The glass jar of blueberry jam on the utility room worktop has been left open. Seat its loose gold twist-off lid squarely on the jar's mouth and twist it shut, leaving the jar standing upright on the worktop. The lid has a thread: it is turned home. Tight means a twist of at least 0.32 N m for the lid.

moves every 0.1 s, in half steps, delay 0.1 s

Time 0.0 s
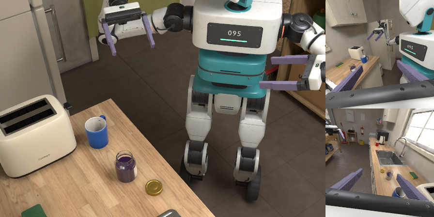C544 R467720557529545415406498466128e433758642 L576721525414531541543501590128e669748543

hold
R496512493 L484510487499494496500
R489534483496498499500 L460528466497488492500
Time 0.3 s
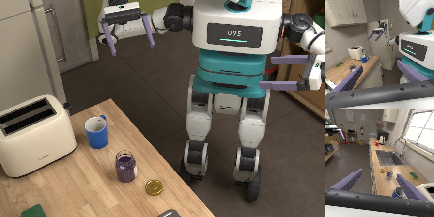C544 R467721556529545415406498466128e433759642 L575722523414533539542501591128e668748543

R483554472494496497500 L436544448496480487500
R477566463497496497477 L421556435494474486461
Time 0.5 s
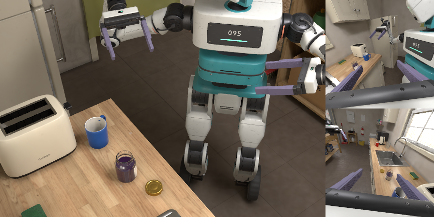C544 R465727553531542415406498465128e436766642 L568727518413537533536501593128e665748541

R477570458499498499500 L415560432496472484500
R477574455499498499500 L412562432496470484500
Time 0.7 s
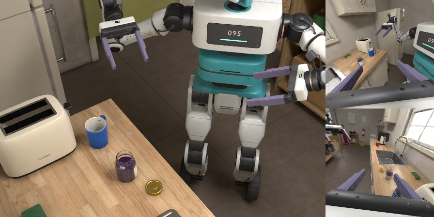C544 R463735548532542415407498464105e440772643 L558734510413543523526500597128e661748538

R479574451500498500500 L409564435497470486500
R479574448503498500500 L409564438497470489500
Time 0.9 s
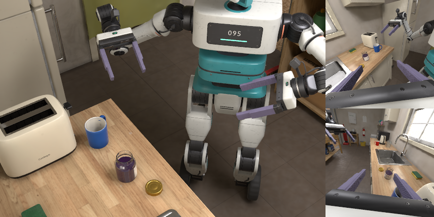C544 R461743543533541415407499463105e443776644 L548741503413548514516500599112e656748535

R480572443506498503500 L411566439497470489500
R481570439510498504500 L411568442499472490500
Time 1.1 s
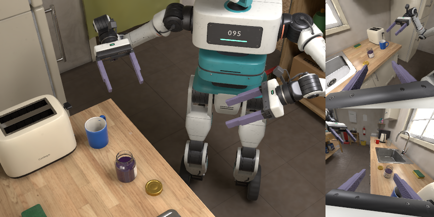C544 R458751537534543417408499461105e443777644 L539748497415552504505500600089e650748533

R483566435513500504500 L408566445500472492500
R484564434514502506500 L409568446499470493500
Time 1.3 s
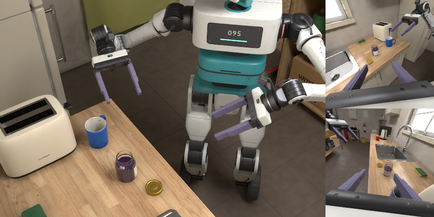C544 R457759529534548419408499461105e441774642 L529755491417555496495500600089e643749531

R486562432516502507500 L409568449500470494500
R489558429518500507500 L409568452501472496500
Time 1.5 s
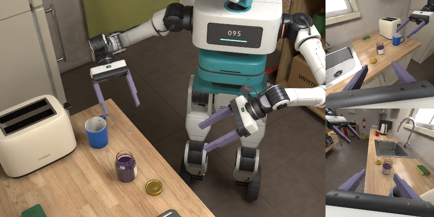C544 R455766522533553422408499461105e437769638 L519763485419557487485500599089e635749529

R489552432520502508500 L411566456500472497500
R487544442520504508500 L415564461499474499500
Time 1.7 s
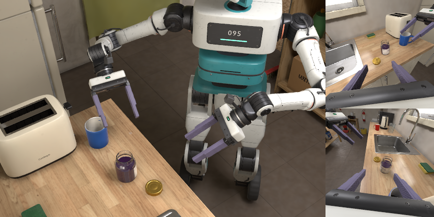C544 R455773514531561427408500461105e433761633 L509770480421558480475500597089e626750528

R489536449518504507500e494488426 L422558465500476500500
R491530452516502507500e508514421 L432554469500478500500
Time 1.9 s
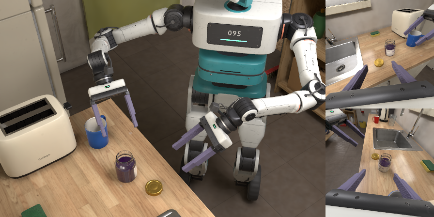C544 R453777509529567431408500461105e432760625 L500777477423558473467500594089e617751529

R496524456514502506500 L441548475500482500500
R497518466513502507500 L453536482500486500500
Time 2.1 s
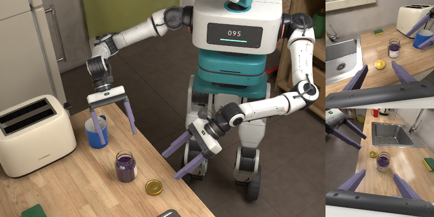C544 R453780504527571435408501462105e433761617 L493782474426559468461500592089e609752530

R499512476508502506500 L469524486500490500500
hold
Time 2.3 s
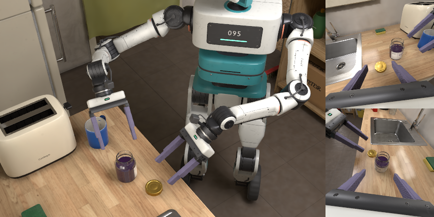C544 R453782501525574438408500462105e434762611 L489785472427559466457500590089e605752531

hold
R499500501500500500500
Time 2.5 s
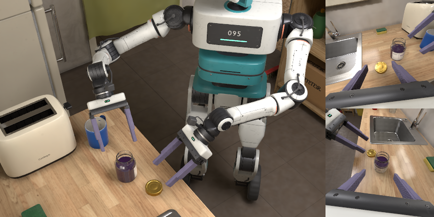C544 R453782500525574438407500462105e435762611 L489785472427559465457500590089e604752531

L499500501
hold
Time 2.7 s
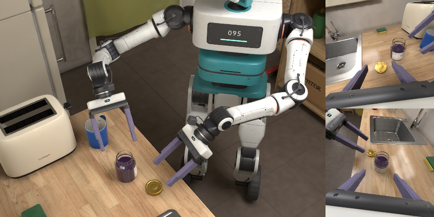C544 R453782501525574438407500462105e435762611 L489785472427559465457500590089e604752531

hold
R507518479500494500500 L487514493499498501500
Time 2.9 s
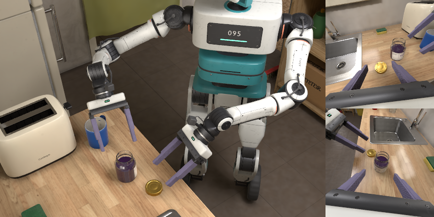C544 R453782501525574438407500462105e435762611 L489785472427559465457500590089e604752531

R513538456500490500500 L473530487499496501500
R518546442500488500500 L469540486
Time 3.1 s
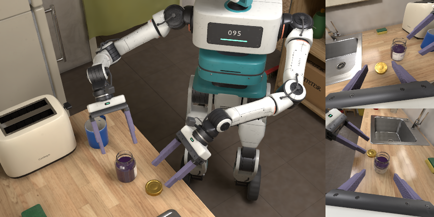C544 R454786496528574439409500458105e437764606 L486788471427558464455500590089e600753533

R521542442500488500500 L475538489499498501500
R523534449499492501500 L483534492
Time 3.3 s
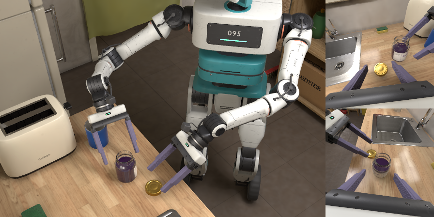C544 R457791489531575441411501454105e440766600 L483793469427558463455500589089e596754534

R520526458499496501500 L487530493499498501500
R515518467 L493524496
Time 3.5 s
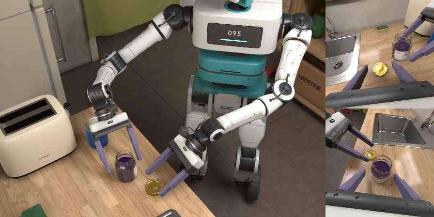C544 R459794485532574441412500452105e443767595 L482796469427557463454500589089e593755536

R511510477500500500460 L499518499500498500460
R507504487500500500460 L500510500500500500460
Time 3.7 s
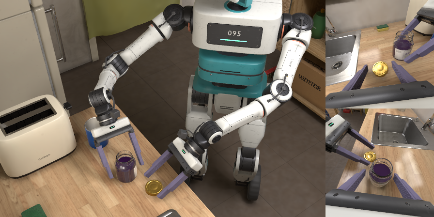C544 R460795482532575442412500452105e444767593 L482798468427557462454500589089e593756536

R503500494499500499460 L499504501500500500460
hold
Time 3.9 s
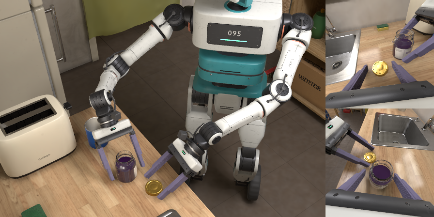C544 R461795481532574441412500452095e445767592 L481799468427557462454500589073e592756537

R500502500500500500460 L500500500500500500460
R500500500500500500460 L500500500500500500490
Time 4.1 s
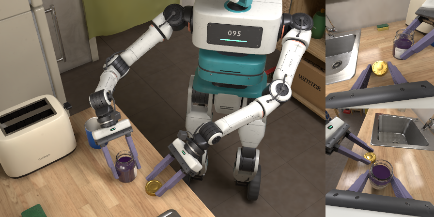C544 R461795481533574441412500452070e445767592 L481799469427557462454500589060e592756537

R500500500500500500490 L500500500500500500490
R500500500500500500490 L500500500500500500490
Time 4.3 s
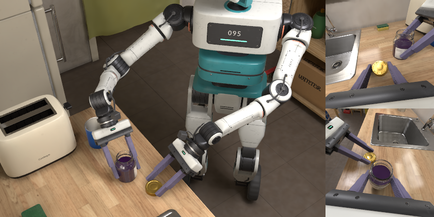C544 R461795481533574441412500452070e445767592 L481799469427557462454500589060e592756537

R500500500500500500490
hold
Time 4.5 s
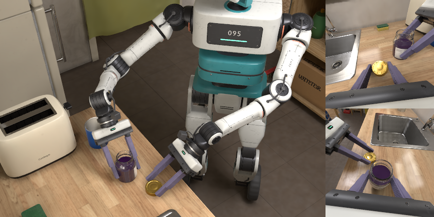C544 R461795481533574441412500452070e444767592 L481799469427557462454500589060e592756537

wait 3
R499482504 L501472501
R500462508500498500500 L503440506
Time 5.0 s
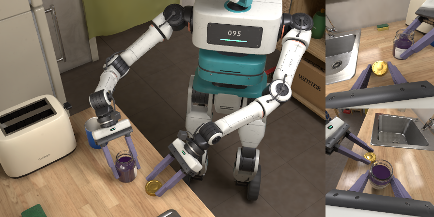C544 R460795482533575442412501452070e444767593 L481797468427557462454500589060e593756536

R516442516499494501500 L513420518500502500500
R534444525499488501500 L526416534500506500500
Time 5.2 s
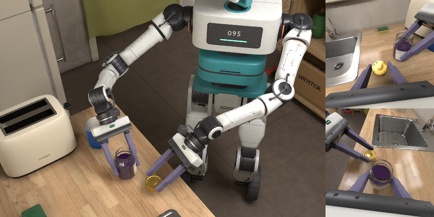C544 R461791482533574442413501451070e444766592 L482790469427557462454500589060e594754535

R554466528500482500500 L535426549500510500500
R564492527499480499500 L538440561500514500500
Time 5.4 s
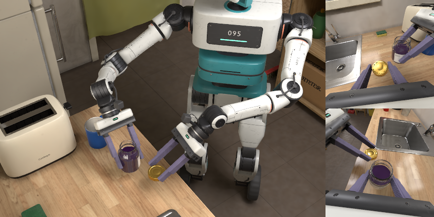C544 R467785486537575445417500445070e442764593 L486779475426557464457500590060e604751531

R558518518499484499500 L534450556500522500500
R544532510500488500500 L527458544501528499500
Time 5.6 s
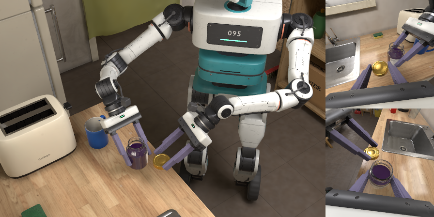C544 R474787488540574446420500439070e443766594 L490774482424557469464501593060e611750529

R527536501500492500500 L517470528501528499500
R514532497 L507478516501524501500
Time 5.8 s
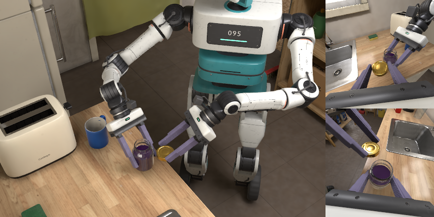C544 R477791489542574448422500437070e444767594 L492770485421557478474501596060e613748529

R507526496 L501488507501514501500
R504516496
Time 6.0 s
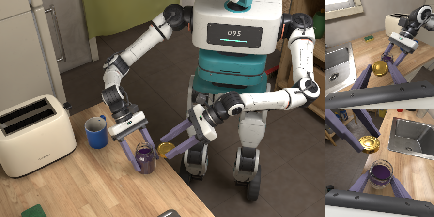C544 R478795488542574448423500437070e445769594 L493769486420557483480500598060e613748528

R501506499
hold
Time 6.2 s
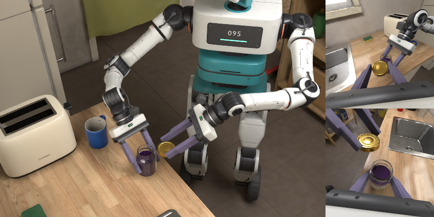C544 R478795488542574448423500437070e445769594 L492769486420557483480500598060e613748528

hold
L473500507
L446498514
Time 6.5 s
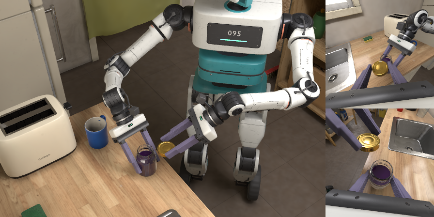C544 R478795488542574448423500437070e445769594 L492769486420557483480500598060e611748529

L436500516
L443502514
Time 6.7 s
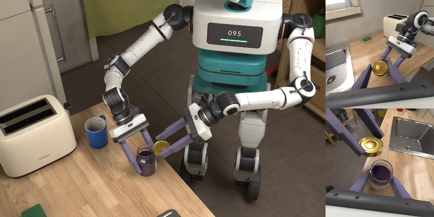C544 R478795488542574448423500437070e445769594 L485768488420557484480500598060e604746530

L455506511
L463508509
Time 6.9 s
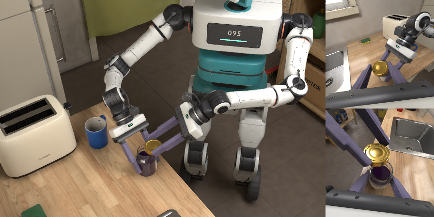C544 R478795488542574448423500437070e445769594 L479769489420557484480500598060e599746531

L475512506
L487514504
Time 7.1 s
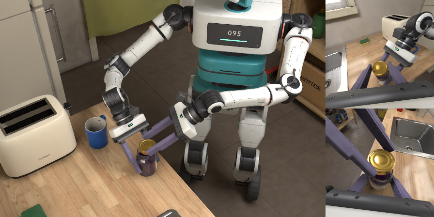C544 R478795488542574448423500437070e445769594 L475770490420557483480500598060e596746532

L496510501
hold
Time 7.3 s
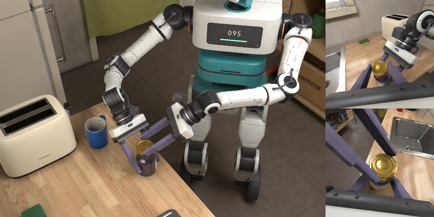C544 R478795488542574448423500437070e445769594 L474772490420557483480500598060e596746532

L500500500
hold
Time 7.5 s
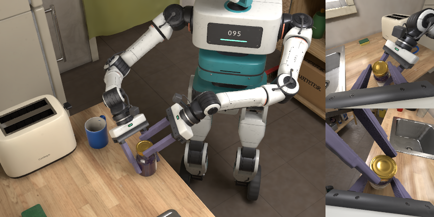C544 R478795488542574448423500437070e445769594 L474772490420557483480500598060e596746532

hold
L500502500
L500506500
L500508500
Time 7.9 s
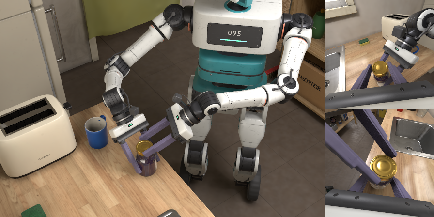C544 R478795488542574448423500437070e445769594 L474772490420557483480500598060e596747532

L500510500
L500510500
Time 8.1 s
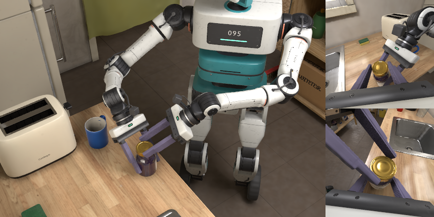C544 R478795488542574448422500437070e445769594 L474773490419557483480500598060e596747533

L500512500
L500514500
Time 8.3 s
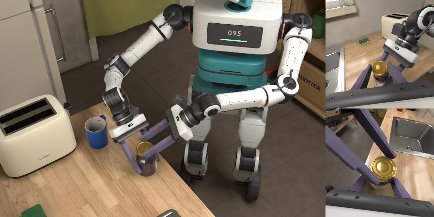C544 R478795488542574448422500437070e445769594 L474773490419557483480501598060e596747533

hold
hold
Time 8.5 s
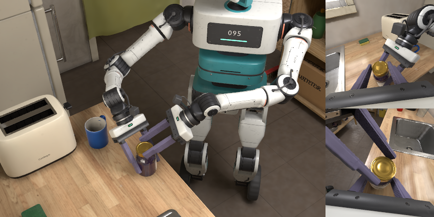C544 R478795488542574448422500437070e445769594 L474775490420557483480500598060e596748533

hold
R500498500500500500500
hold
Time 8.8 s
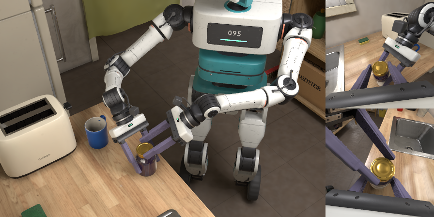C544 R478795488542574448423500437070e445769594 L474775490420557483480500598060e596748533

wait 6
R500498500500500500527 L500500500500500500525
R500500500
hold
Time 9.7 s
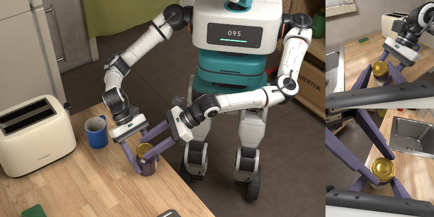C544 R478795488542574448423500437071e445769594 L474775490420557483480500598065e596748533

hold
hold
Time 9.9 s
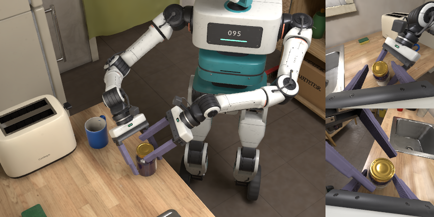C544 R478795488542574448423500437097e445769594 L474775490420557483480500598085e596748533

hold
hold
R486496517
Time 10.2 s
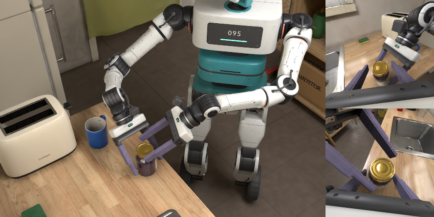C544 R478795488542574448423500437097e445769594 L474775490420557483480500598085e596748533

R465488541499498501500 L500500500500500500512
R451468558499488507500 L506504503
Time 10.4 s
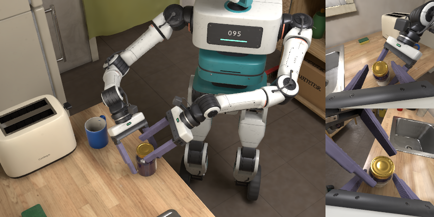C544 R475794492542574448423499437097e442768598 L474775490420557483480500598085e596748533

R445444561500472514500 L516510504499500501500
R459422538499452524500 L517522503499500504500
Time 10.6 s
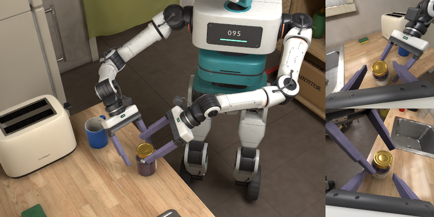C544 R469788499543576452429495429097e439764601 L476776491419557483479501598097e598749532

R483406503496434533500 L510534501500500506500
R504412482494424540500 L503540500499500507500
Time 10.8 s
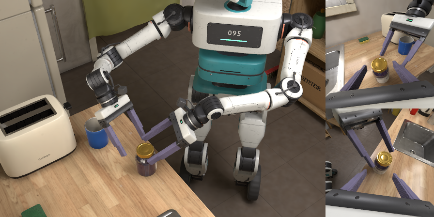C544 R466778500544581461449486415097e439757593 L477779491418555483479500598097e600752532

R513428476494420542500 L500542500499500507500
R517450477497422542500e545410409 L496540501499502507500
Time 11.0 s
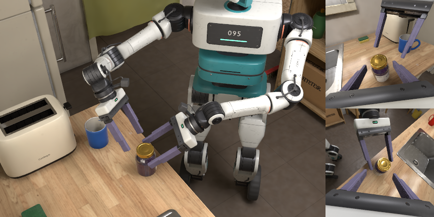C544 R467770497541587472480479404097e444748582 L477784491417552482479500598097e602756533

R516468482497422542500e541408433 L493538499499500507500
R514484486496422541500e538422450 L490532499500500506500
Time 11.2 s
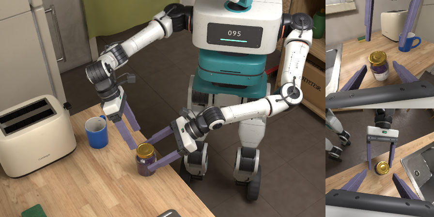C544 R469767495534593483513477403097e448738574 L476788491415550482480500598097e601759534

R514494489497422540500e542436457 L487528499499500504500e493512507
R514502489499424538500e544446462 L486522497e484512510
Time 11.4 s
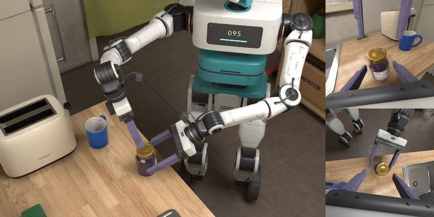C544 R471766494524597491544481412097e453731569 L475791491414549482480500598097e600761535

R514506489500424534488e545462463 L484516496500500503500
R514510489501428530500e541478473 L484510499
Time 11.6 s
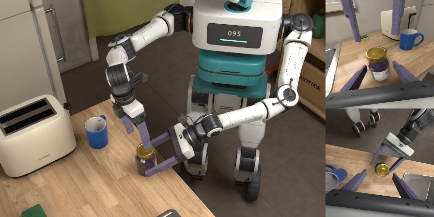C544 R472766493513599497570489429097e458726565 L473793490414548482480500598097e598762537

R516514490501434524500e532486479 L487506496500500500460
R514518491501444516500e521494487 L492502497500500500460
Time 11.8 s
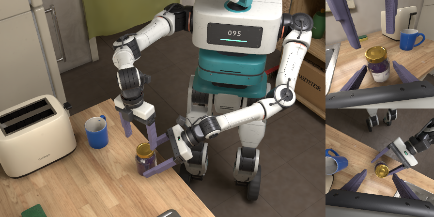C544 R474768492503600499586497449089e462724563 L472794490414548483480500598097e596762537

R513520493501454507500 L496500499500500500460
R508518497500470503500
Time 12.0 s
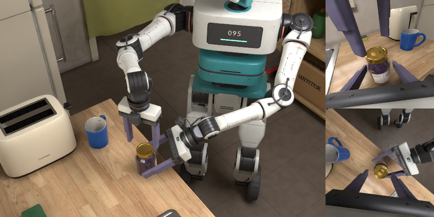C544 R475770491500600500594500466085e464724562 L471794490414548483480500598074e595762538

L500500500500498500460
R500500500 L501500501500498500490
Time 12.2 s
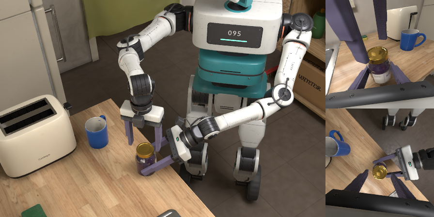C544 R476771491500600500596501471085e463725562 L471794490414548482480500598070e595762538

L501500501500500500490
L500500500500502500490
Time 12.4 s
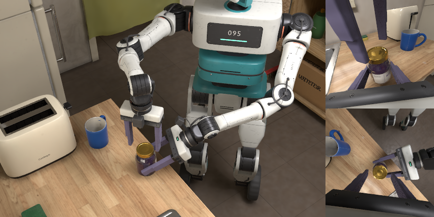C544 R476771491500600500596500470085e463725562 L471794490414547482479500598070e596762537

hold
hold
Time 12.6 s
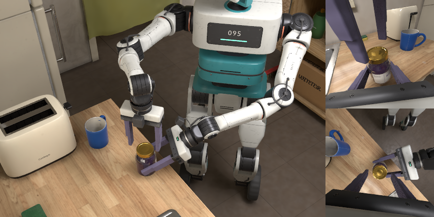C544 R476771491500600500595500470085e463725562 L471794490414548483480500598070e595762538

hold
R501518501500486500500
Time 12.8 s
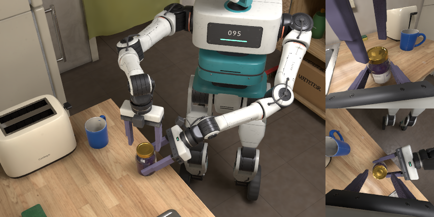C544 R476771491500600500595500470085e463725562 L471794490414548483480500598070e595762538

R501534501500472500500
R500532503500472500500
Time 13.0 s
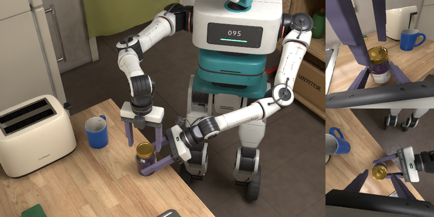C544 R476775491500600500598500480085e462727562 L471794490414548483480500598070e595762538

R500522503500480500460
R500512500500490500460
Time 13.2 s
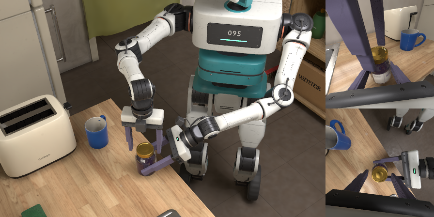C544 R476777491500600500599500489085e461728563 L471794490414548483480500598070e595762538

R500506500500496500460
hold
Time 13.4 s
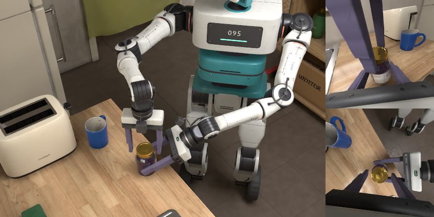C544 R476778491500600500600500490085e461728563 L471794490414548483480500598070e595762538

hold
R500500500500500500460
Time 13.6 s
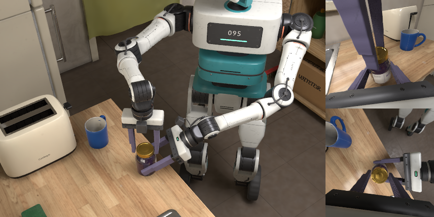C544 R476778491500600500600500490060e461729563 L471794490414548483480500598070e595762538

R501500499500500500490
R501500499500500500490
R500500500500500500490
hold
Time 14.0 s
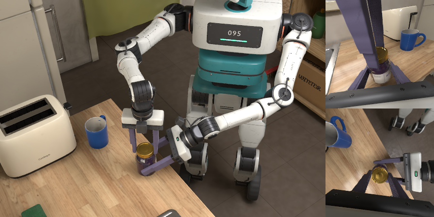C544 R476778491499600500600500491060e461729563 L471794490414548483480500598070e595762538

hold
R500500500500516500500
R500502500500546500500
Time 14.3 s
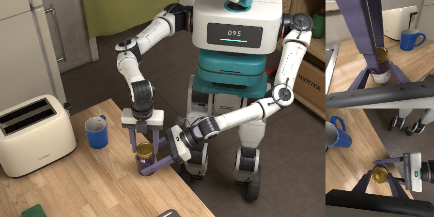C544 R476778491500600500599500489060e461729563 L471794490414548483480500598070e595762538

R500502500500572500500
R500502500500584500500
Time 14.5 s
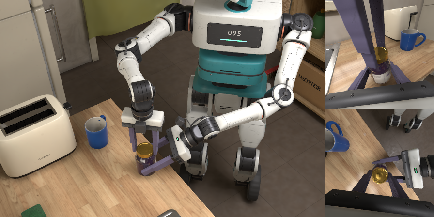C544 R476778491500600500595500468060e461729563 L471794490414548483480500598070e595762538

R500504500500588500500
R500504500500590500500
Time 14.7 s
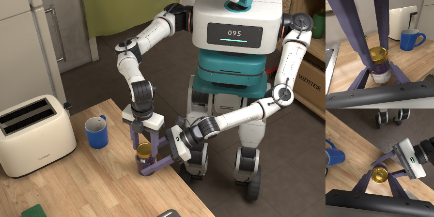C544 R476778491500600500579500439060e462729562 L471794490414548483480500598070e595762538

R500504500500592500500
R499502501500592500500
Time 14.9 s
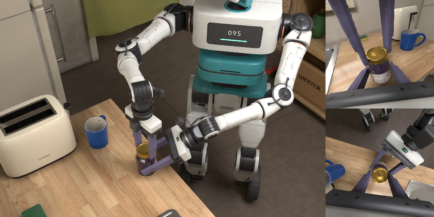C544 R476778491500600500554500416060e462729562 L471794490414548483480500598070e595762538

R499502501500590500500
R499502501500590500500
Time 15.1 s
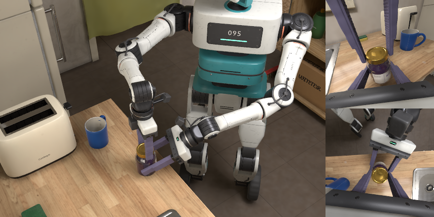C544 R476778491500600500521500402060e462730562 L471794490414548483480500598070e595762538

R499504501500590500500 L500500500500498500500
R499504501500590500500
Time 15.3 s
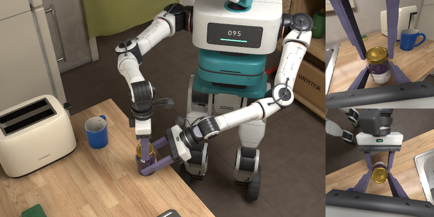C544 R476778491500600500487500401060e462730562 L471794490414548483480500598070e596762538

R499504501500592500500
R499504501500592500500
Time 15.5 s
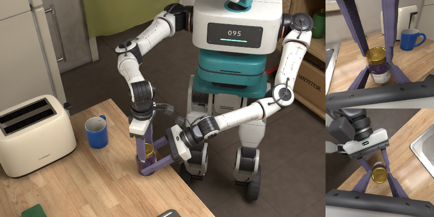C544 R476778491500600500455500411060e462730562 L471794490414548482480500598070e596762537

R499504501500590500500
R499504501501590501500
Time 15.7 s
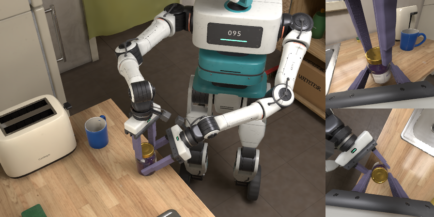C544 R476778491500600499427500432060e462731562 L471794490414547482480500598070e596762537

R500506503501590501500
R500506503500590500500
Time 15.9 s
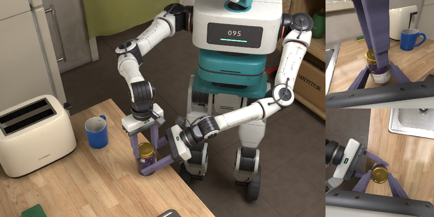C544 R476778491500600500408500461060e462731562 L471794490414547482480500598070e596762537

R499506504500590500500
R500506503501592499500
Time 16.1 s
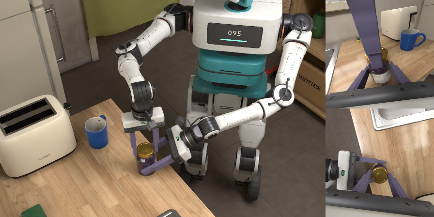C544 R476778491500600499400500494060e462731562 L471794490414547482480501598070e596762537

R500506503503592500500
R500506503503590500500
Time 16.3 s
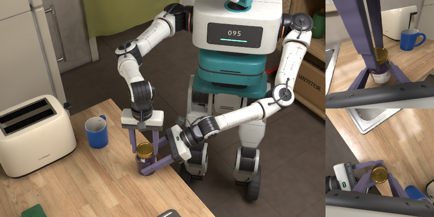C544 R476778491500600499404500529060e462732562 L471794490414547482480500598070e596762537

R501506504501590499500
R503506503500590500500
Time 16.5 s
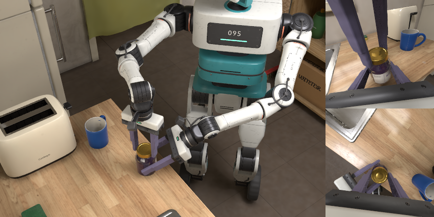C544 R476778491500600499419500559060e462732562 L471794490414547482480500598070e596762537

R503506503503590500500
R503506503503590500500
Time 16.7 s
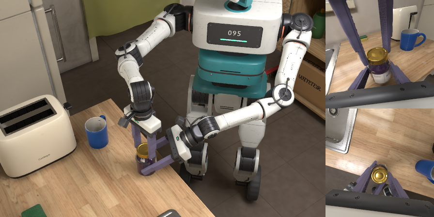C544 R476779491500600499444501583060e462733562 L471794490414547482480500598070e596762537

R503506503501584499500
R503506503501570499500
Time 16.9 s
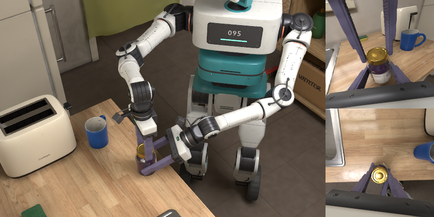C544 R476779491500600499475500597060e462733562 L471794490414547482480500598070e596762537

R503504500501558499500
R503504500500550500500
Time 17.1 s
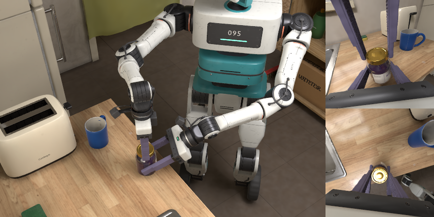C544 R476779491500600500498500600060e462733562 L471794490414547483481500598070e596762538

R503504500500540500500
R501504499501526499500
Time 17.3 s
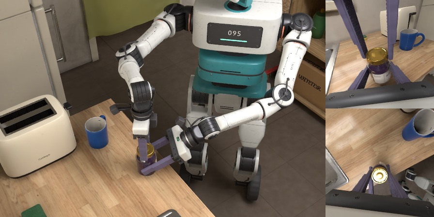C544 R476779491500600499514501599061e462734562 L471794490413547484482500598070e596762538

R497500500500492500500 L500500500500500500500
hold
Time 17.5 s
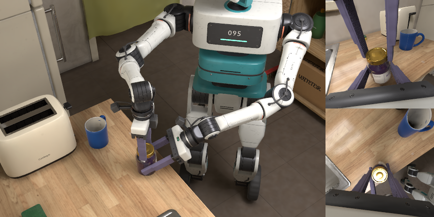C544 R476779491500600500520500598060e462734562 L471794490414548484481500598070e595762538

hold
hold
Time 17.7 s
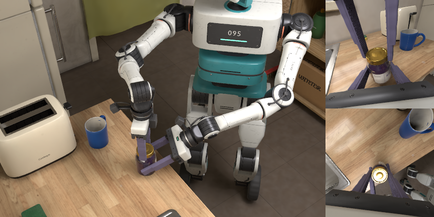C544 R476779491500600500515500599060e462734562 L471794490414548483480500598070e596762537

hold
R501500501500508500500
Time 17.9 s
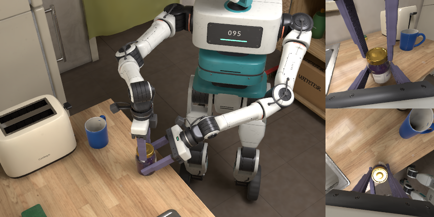C544 R476779491500600500515500599060e462734562 L471794490414548483480500598070e596762537

R501500501500522500500e494490503
R500500500500528500500
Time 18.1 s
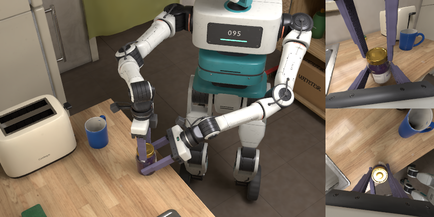C544 R476779491500600500519500598060e462734562 L471794491413548485483500598070e596762538

R499500499500528500500
R499500499500520500500
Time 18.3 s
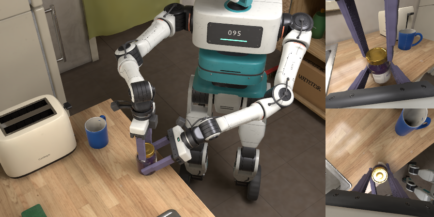C544 R476779492500600500529500596060e462732562 L472794491413548486483500599070e595762538

hold
hold
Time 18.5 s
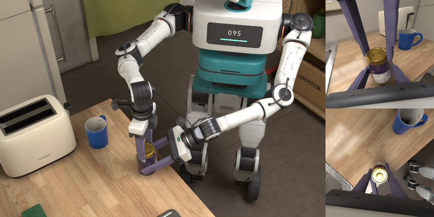C544 R476779492500600500531500595060e462732562 L472794491413548486484500599070e595762538

L497500497500494500531
hold
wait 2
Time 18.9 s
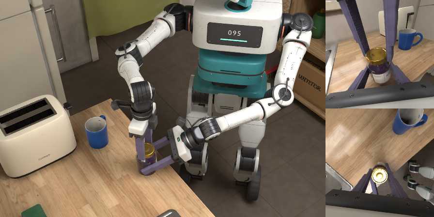C544 R476779492500600500531500595060e462732562 L472794491413548486484500599072e595762538

hold
hold
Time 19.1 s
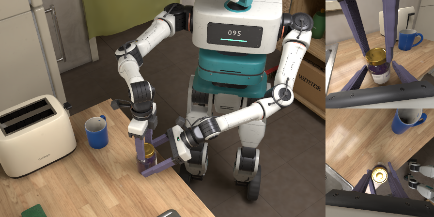C544 R476779492500600500534500594060e462732562 L471794491413548485482499598101e595762538

L506500500
L530492504
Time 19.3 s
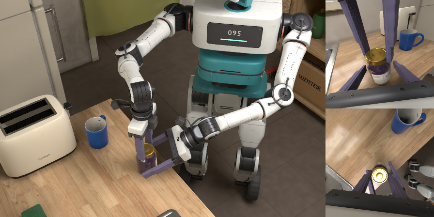C544 R476779492500600500534500594060e462732562 L471794491413548484482500598101e596762537

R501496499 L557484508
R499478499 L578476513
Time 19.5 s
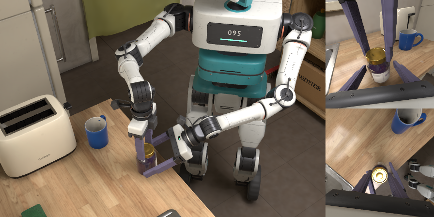C544 R476779492500600500534500594060e462732562 L476792491414548484481500598101e604763535

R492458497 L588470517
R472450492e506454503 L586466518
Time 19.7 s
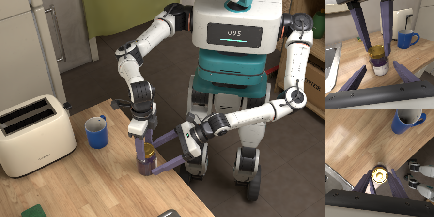C544 R475776491500600500533500594060e463730562 L485790493414548483481500598101e615763533

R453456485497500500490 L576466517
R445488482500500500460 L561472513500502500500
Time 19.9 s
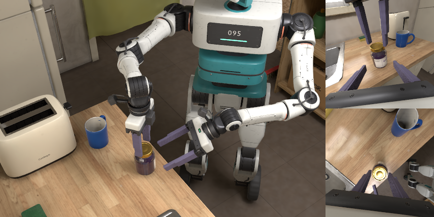C544 R471770490500600499533501594061e464724562 L494786495414547483481500598101e624763532

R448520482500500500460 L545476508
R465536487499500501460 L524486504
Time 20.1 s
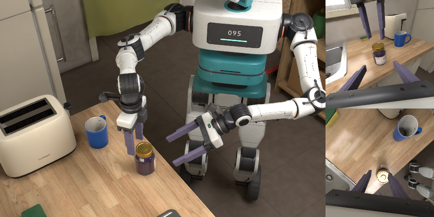C544 R466770488501600500533500594061e466723560 L500783496414547483481500598101e629762533

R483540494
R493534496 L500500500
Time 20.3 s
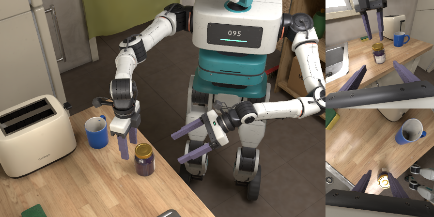C544 R463774487500600499533501594061e465725560 L502781496413547484482500598101e630762533

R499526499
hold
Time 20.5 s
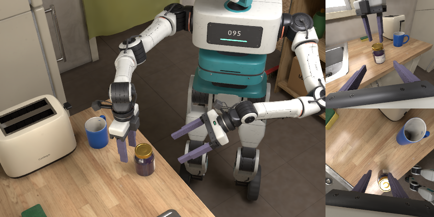C544 R462775487501600499533500594060e466725560 L502781496413547484482500598101e630762533

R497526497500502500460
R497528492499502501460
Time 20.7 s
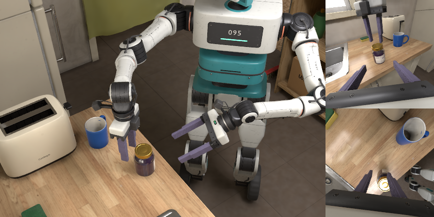C544 R462775488501600500533500594032e466725560 L502781497413547484482500598101e630762533

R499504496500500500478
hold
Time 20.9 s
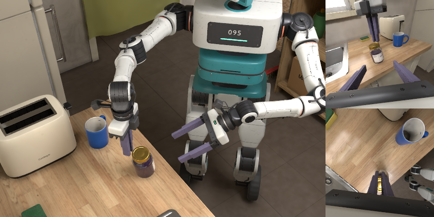C544 R462775488501600499534500594000e466725560 L502781497413547484482500598101e630762533

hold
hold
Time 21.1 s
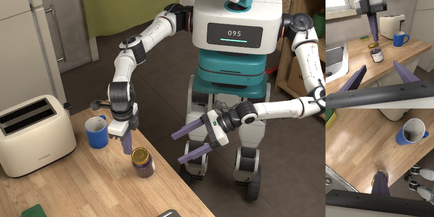C544 R462775487501600500533499594000e465725560 L502782496413547484482500598101e630762532

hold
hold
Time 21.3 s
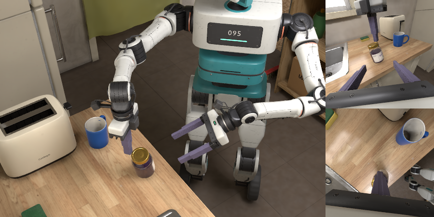C544 R462775488501600500533500594000e465725560 L502781496413547484482500598101e630762532

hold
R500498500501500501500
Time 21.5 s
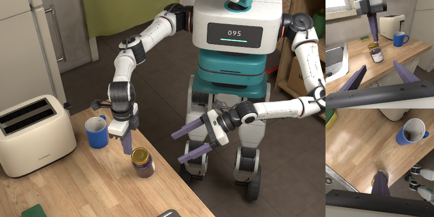C544 R462775487501600500533500594000e465725560 L502781496413547484482500598101e630762532

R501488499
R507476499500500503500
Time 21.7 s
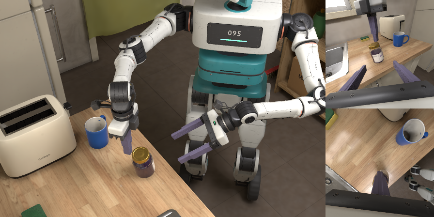C544 R462774487501600500533499594000e466724560 L502782496413547484482500598101e630762532

R514470503500500503540
R527480504500500500540
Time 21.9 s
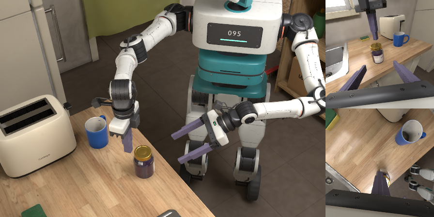C544 R463771488500600500533500594000e467723560 L502781496413547484482500598101e630762532

R540490506500500500540
R545500506500500500540
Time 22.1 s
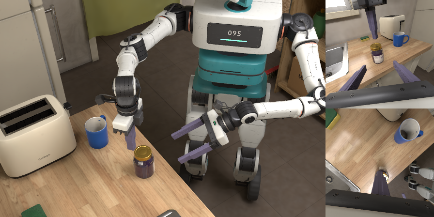C544 R466770488500600500533500594000e467722560 L502781496413547484482500598101e630762532

R544506507501500499540
R531512506501500499540
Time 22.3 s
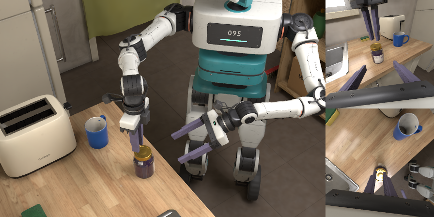C544 R473770489500600500533500594041e466724560 L502781496413547484482500598101e630762532

R518512501500500500540
R508506500500500500523
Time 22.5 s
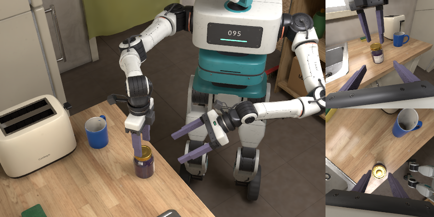C544 R475771489499600500533500594081e466725560 L502781496413547484482500598101e630762532

hold
hold
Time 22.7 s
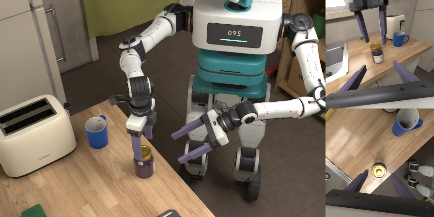C544 R475772489499600500533500594085e466725560 L502781496413547484482500598101e630762532

hold
R497518500499500499500
R496534499
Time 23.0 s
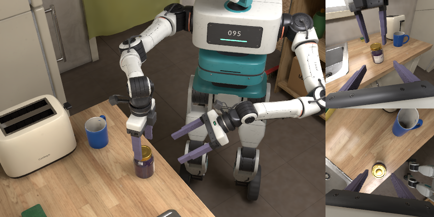C544 R475772489500600500533500594085e465726561 L502781496413547484482500598101e630762532

R496534499
R499524499500500500460
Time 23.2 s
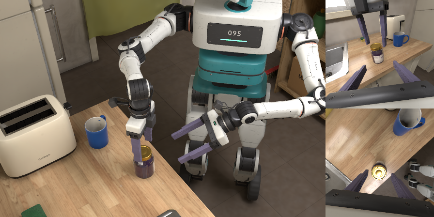C544 R474776489500600500533500594085e464728561 L502781496413548484482500598101e630762532

R499514499500500500460
R499506499500500500460
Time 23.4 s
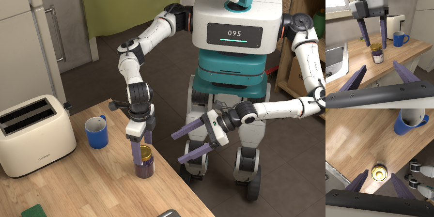C544 R474778489500600500533500594085e464729561 L502781496413547484482500598101e630762532

hold
R500500500500500500460
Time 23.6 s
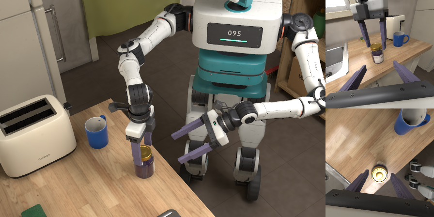C544 R474779488500600500533500594061e464729561 L502781496413547484482500598101e630762532

R500500500500500500490
R500500500500500500490
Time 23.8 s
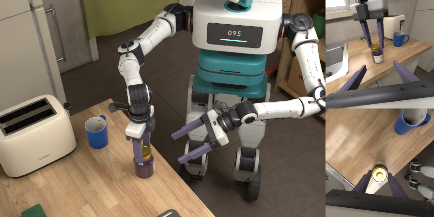C544 R474779488500600500533500594059e464729561 L502781496413547484482500598101e630762532

R500500500500500500490
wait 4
R499480501
R493462501500502500500
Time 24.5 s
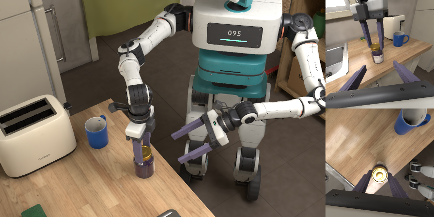C544 R474779489500600500533500594059e464728561 L502781496413547484482500598101e630762532

R477454494500508500500
R462462493500514500500
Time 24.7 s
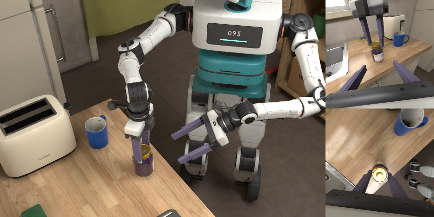C544 R473774488500600500535500594059e466725560 L502782496413548484482500598101e630762532

R455486492499518501500
R456512493499516501500
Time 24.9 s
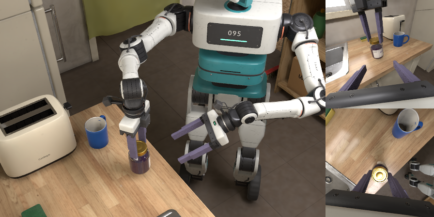C544 R468771488501600500540499592059e467723560 L502781496413547484482500598101e630762532

R473528496500510500500
R489530497
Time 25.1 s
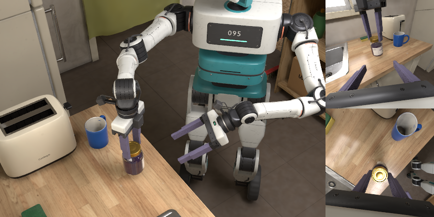C544 R464774487501600500545500589059e467725560 L502781496413548484482500598101e630762532

R497522500
R499514501
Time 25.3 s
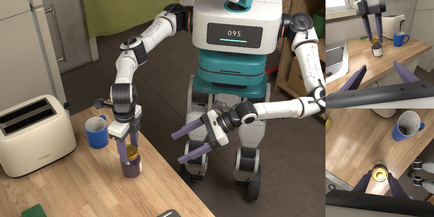C544 R463777486501600500546500589059e466725560 L502782496413548484482500598101e630762532

R500506500
R500500500
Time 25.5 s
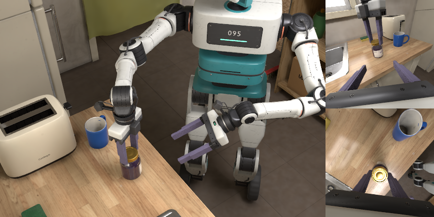C544 R463779487500600500546500589059e466727560 L502781496413548484482500598101e630762532

hold
hold
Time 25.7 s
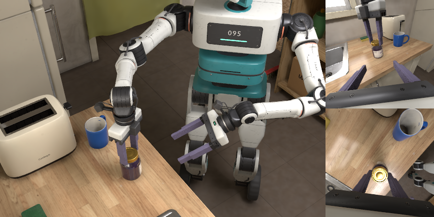C544 R463779487500600500546500589059e466727560 L502781496413547484482500598101e630762532

R500502500500500500525
hold
hold
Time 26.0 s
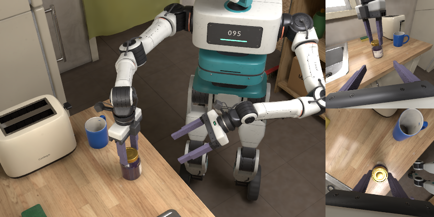C544 R463779487500600500546500589074e466727560 L502781496413547484482500598101e630762532

hold
hold
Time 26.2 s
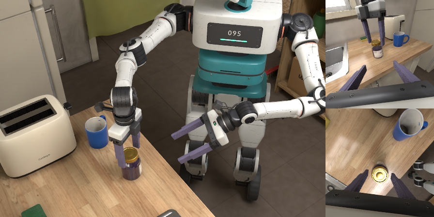C544 R463779487500600500546500589084e466727560 L502782496413547484482500598101e630762532

hold
R500486503
R501460504500498500500
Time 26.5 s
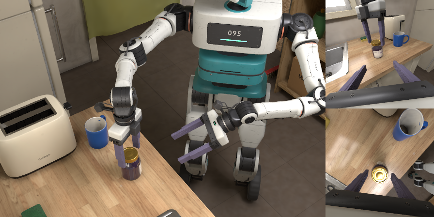C544 R463779487500600500546500589084e466726560 L502781496413547484482500598101e630762532

R506442517500490500500
R513438538500480500500
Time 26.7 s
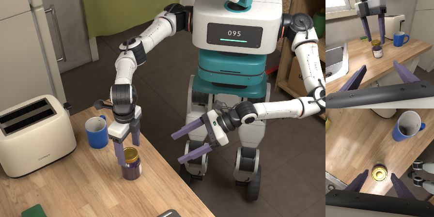C544 R463773487500600500544500590084e465724561 L502782496413547484482500598101e630762532

R514446551500474500500e446484543
R516460558500470500500e445480544
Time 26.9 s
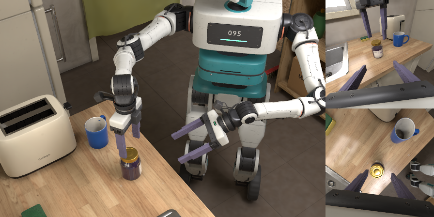C544 R465767492500600499536501593084e459722565 L502781496413547484482500598101e630762533

R517474557501470499500e453480541
R516484552503472500500e462482541
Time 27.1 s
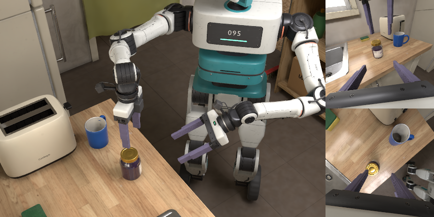C544 R466763498500600499525501597084e453720570 L502781496413547484482500598101e630762533

R514490545503476500500e470482535
R513492535501482499500e479482527
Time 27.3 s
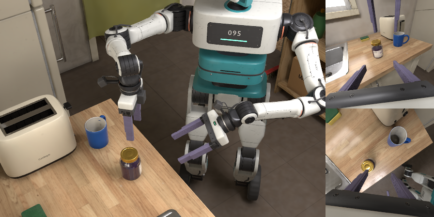C544 R468761503499600499518501598084e451719572 L502782496413547484482500598101e630762533

R509494523501488499500e487486518
R503498511
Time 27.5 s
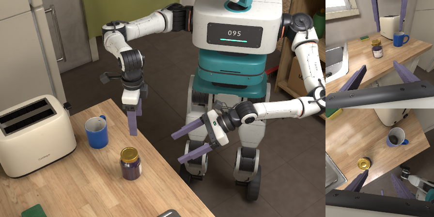C544 R469760507499600499509501600084e448716576 L502782496413547484482500598101e630762532

hold
R500502500501500499500
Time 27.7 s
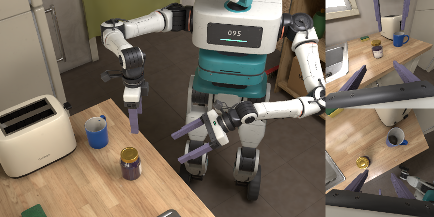C544 R469760508499600500508500600084e448716577 L502781496413547484482500598101e630762532

hold
hold
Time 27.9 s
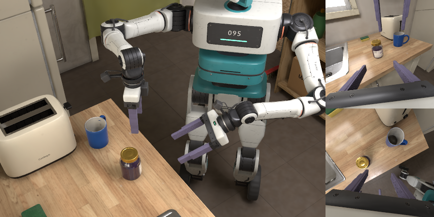C544 R469760508500600500508500600084e448716576 L502781496413547484482500598101e630762532

hold
hold
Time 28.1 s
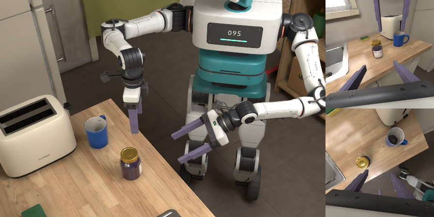C544 R469760508500600500508500600084e448716576 L502781496413547484482500598101e630762532

hold
hold
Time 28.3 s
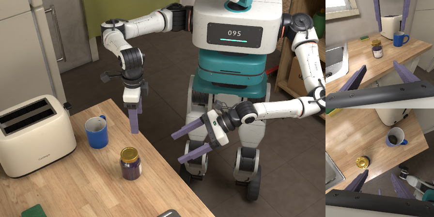C544 R469760508500600500508500600084e448716576 L502781496413547484482500598101e630762532

hold
hold
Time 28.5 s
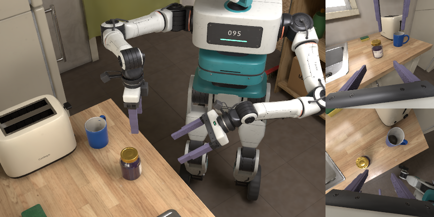C544 R469760508500600500508500600084e448716576 L502781496413547484482500598101e630762532

hold
hold
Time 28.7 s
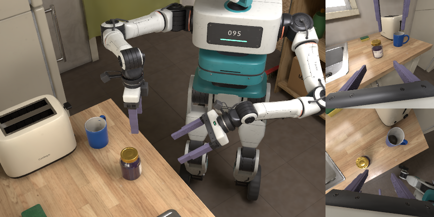C544 R469760508500600500508500600084e448716576 L502781496413547484482500598101e630762532

done
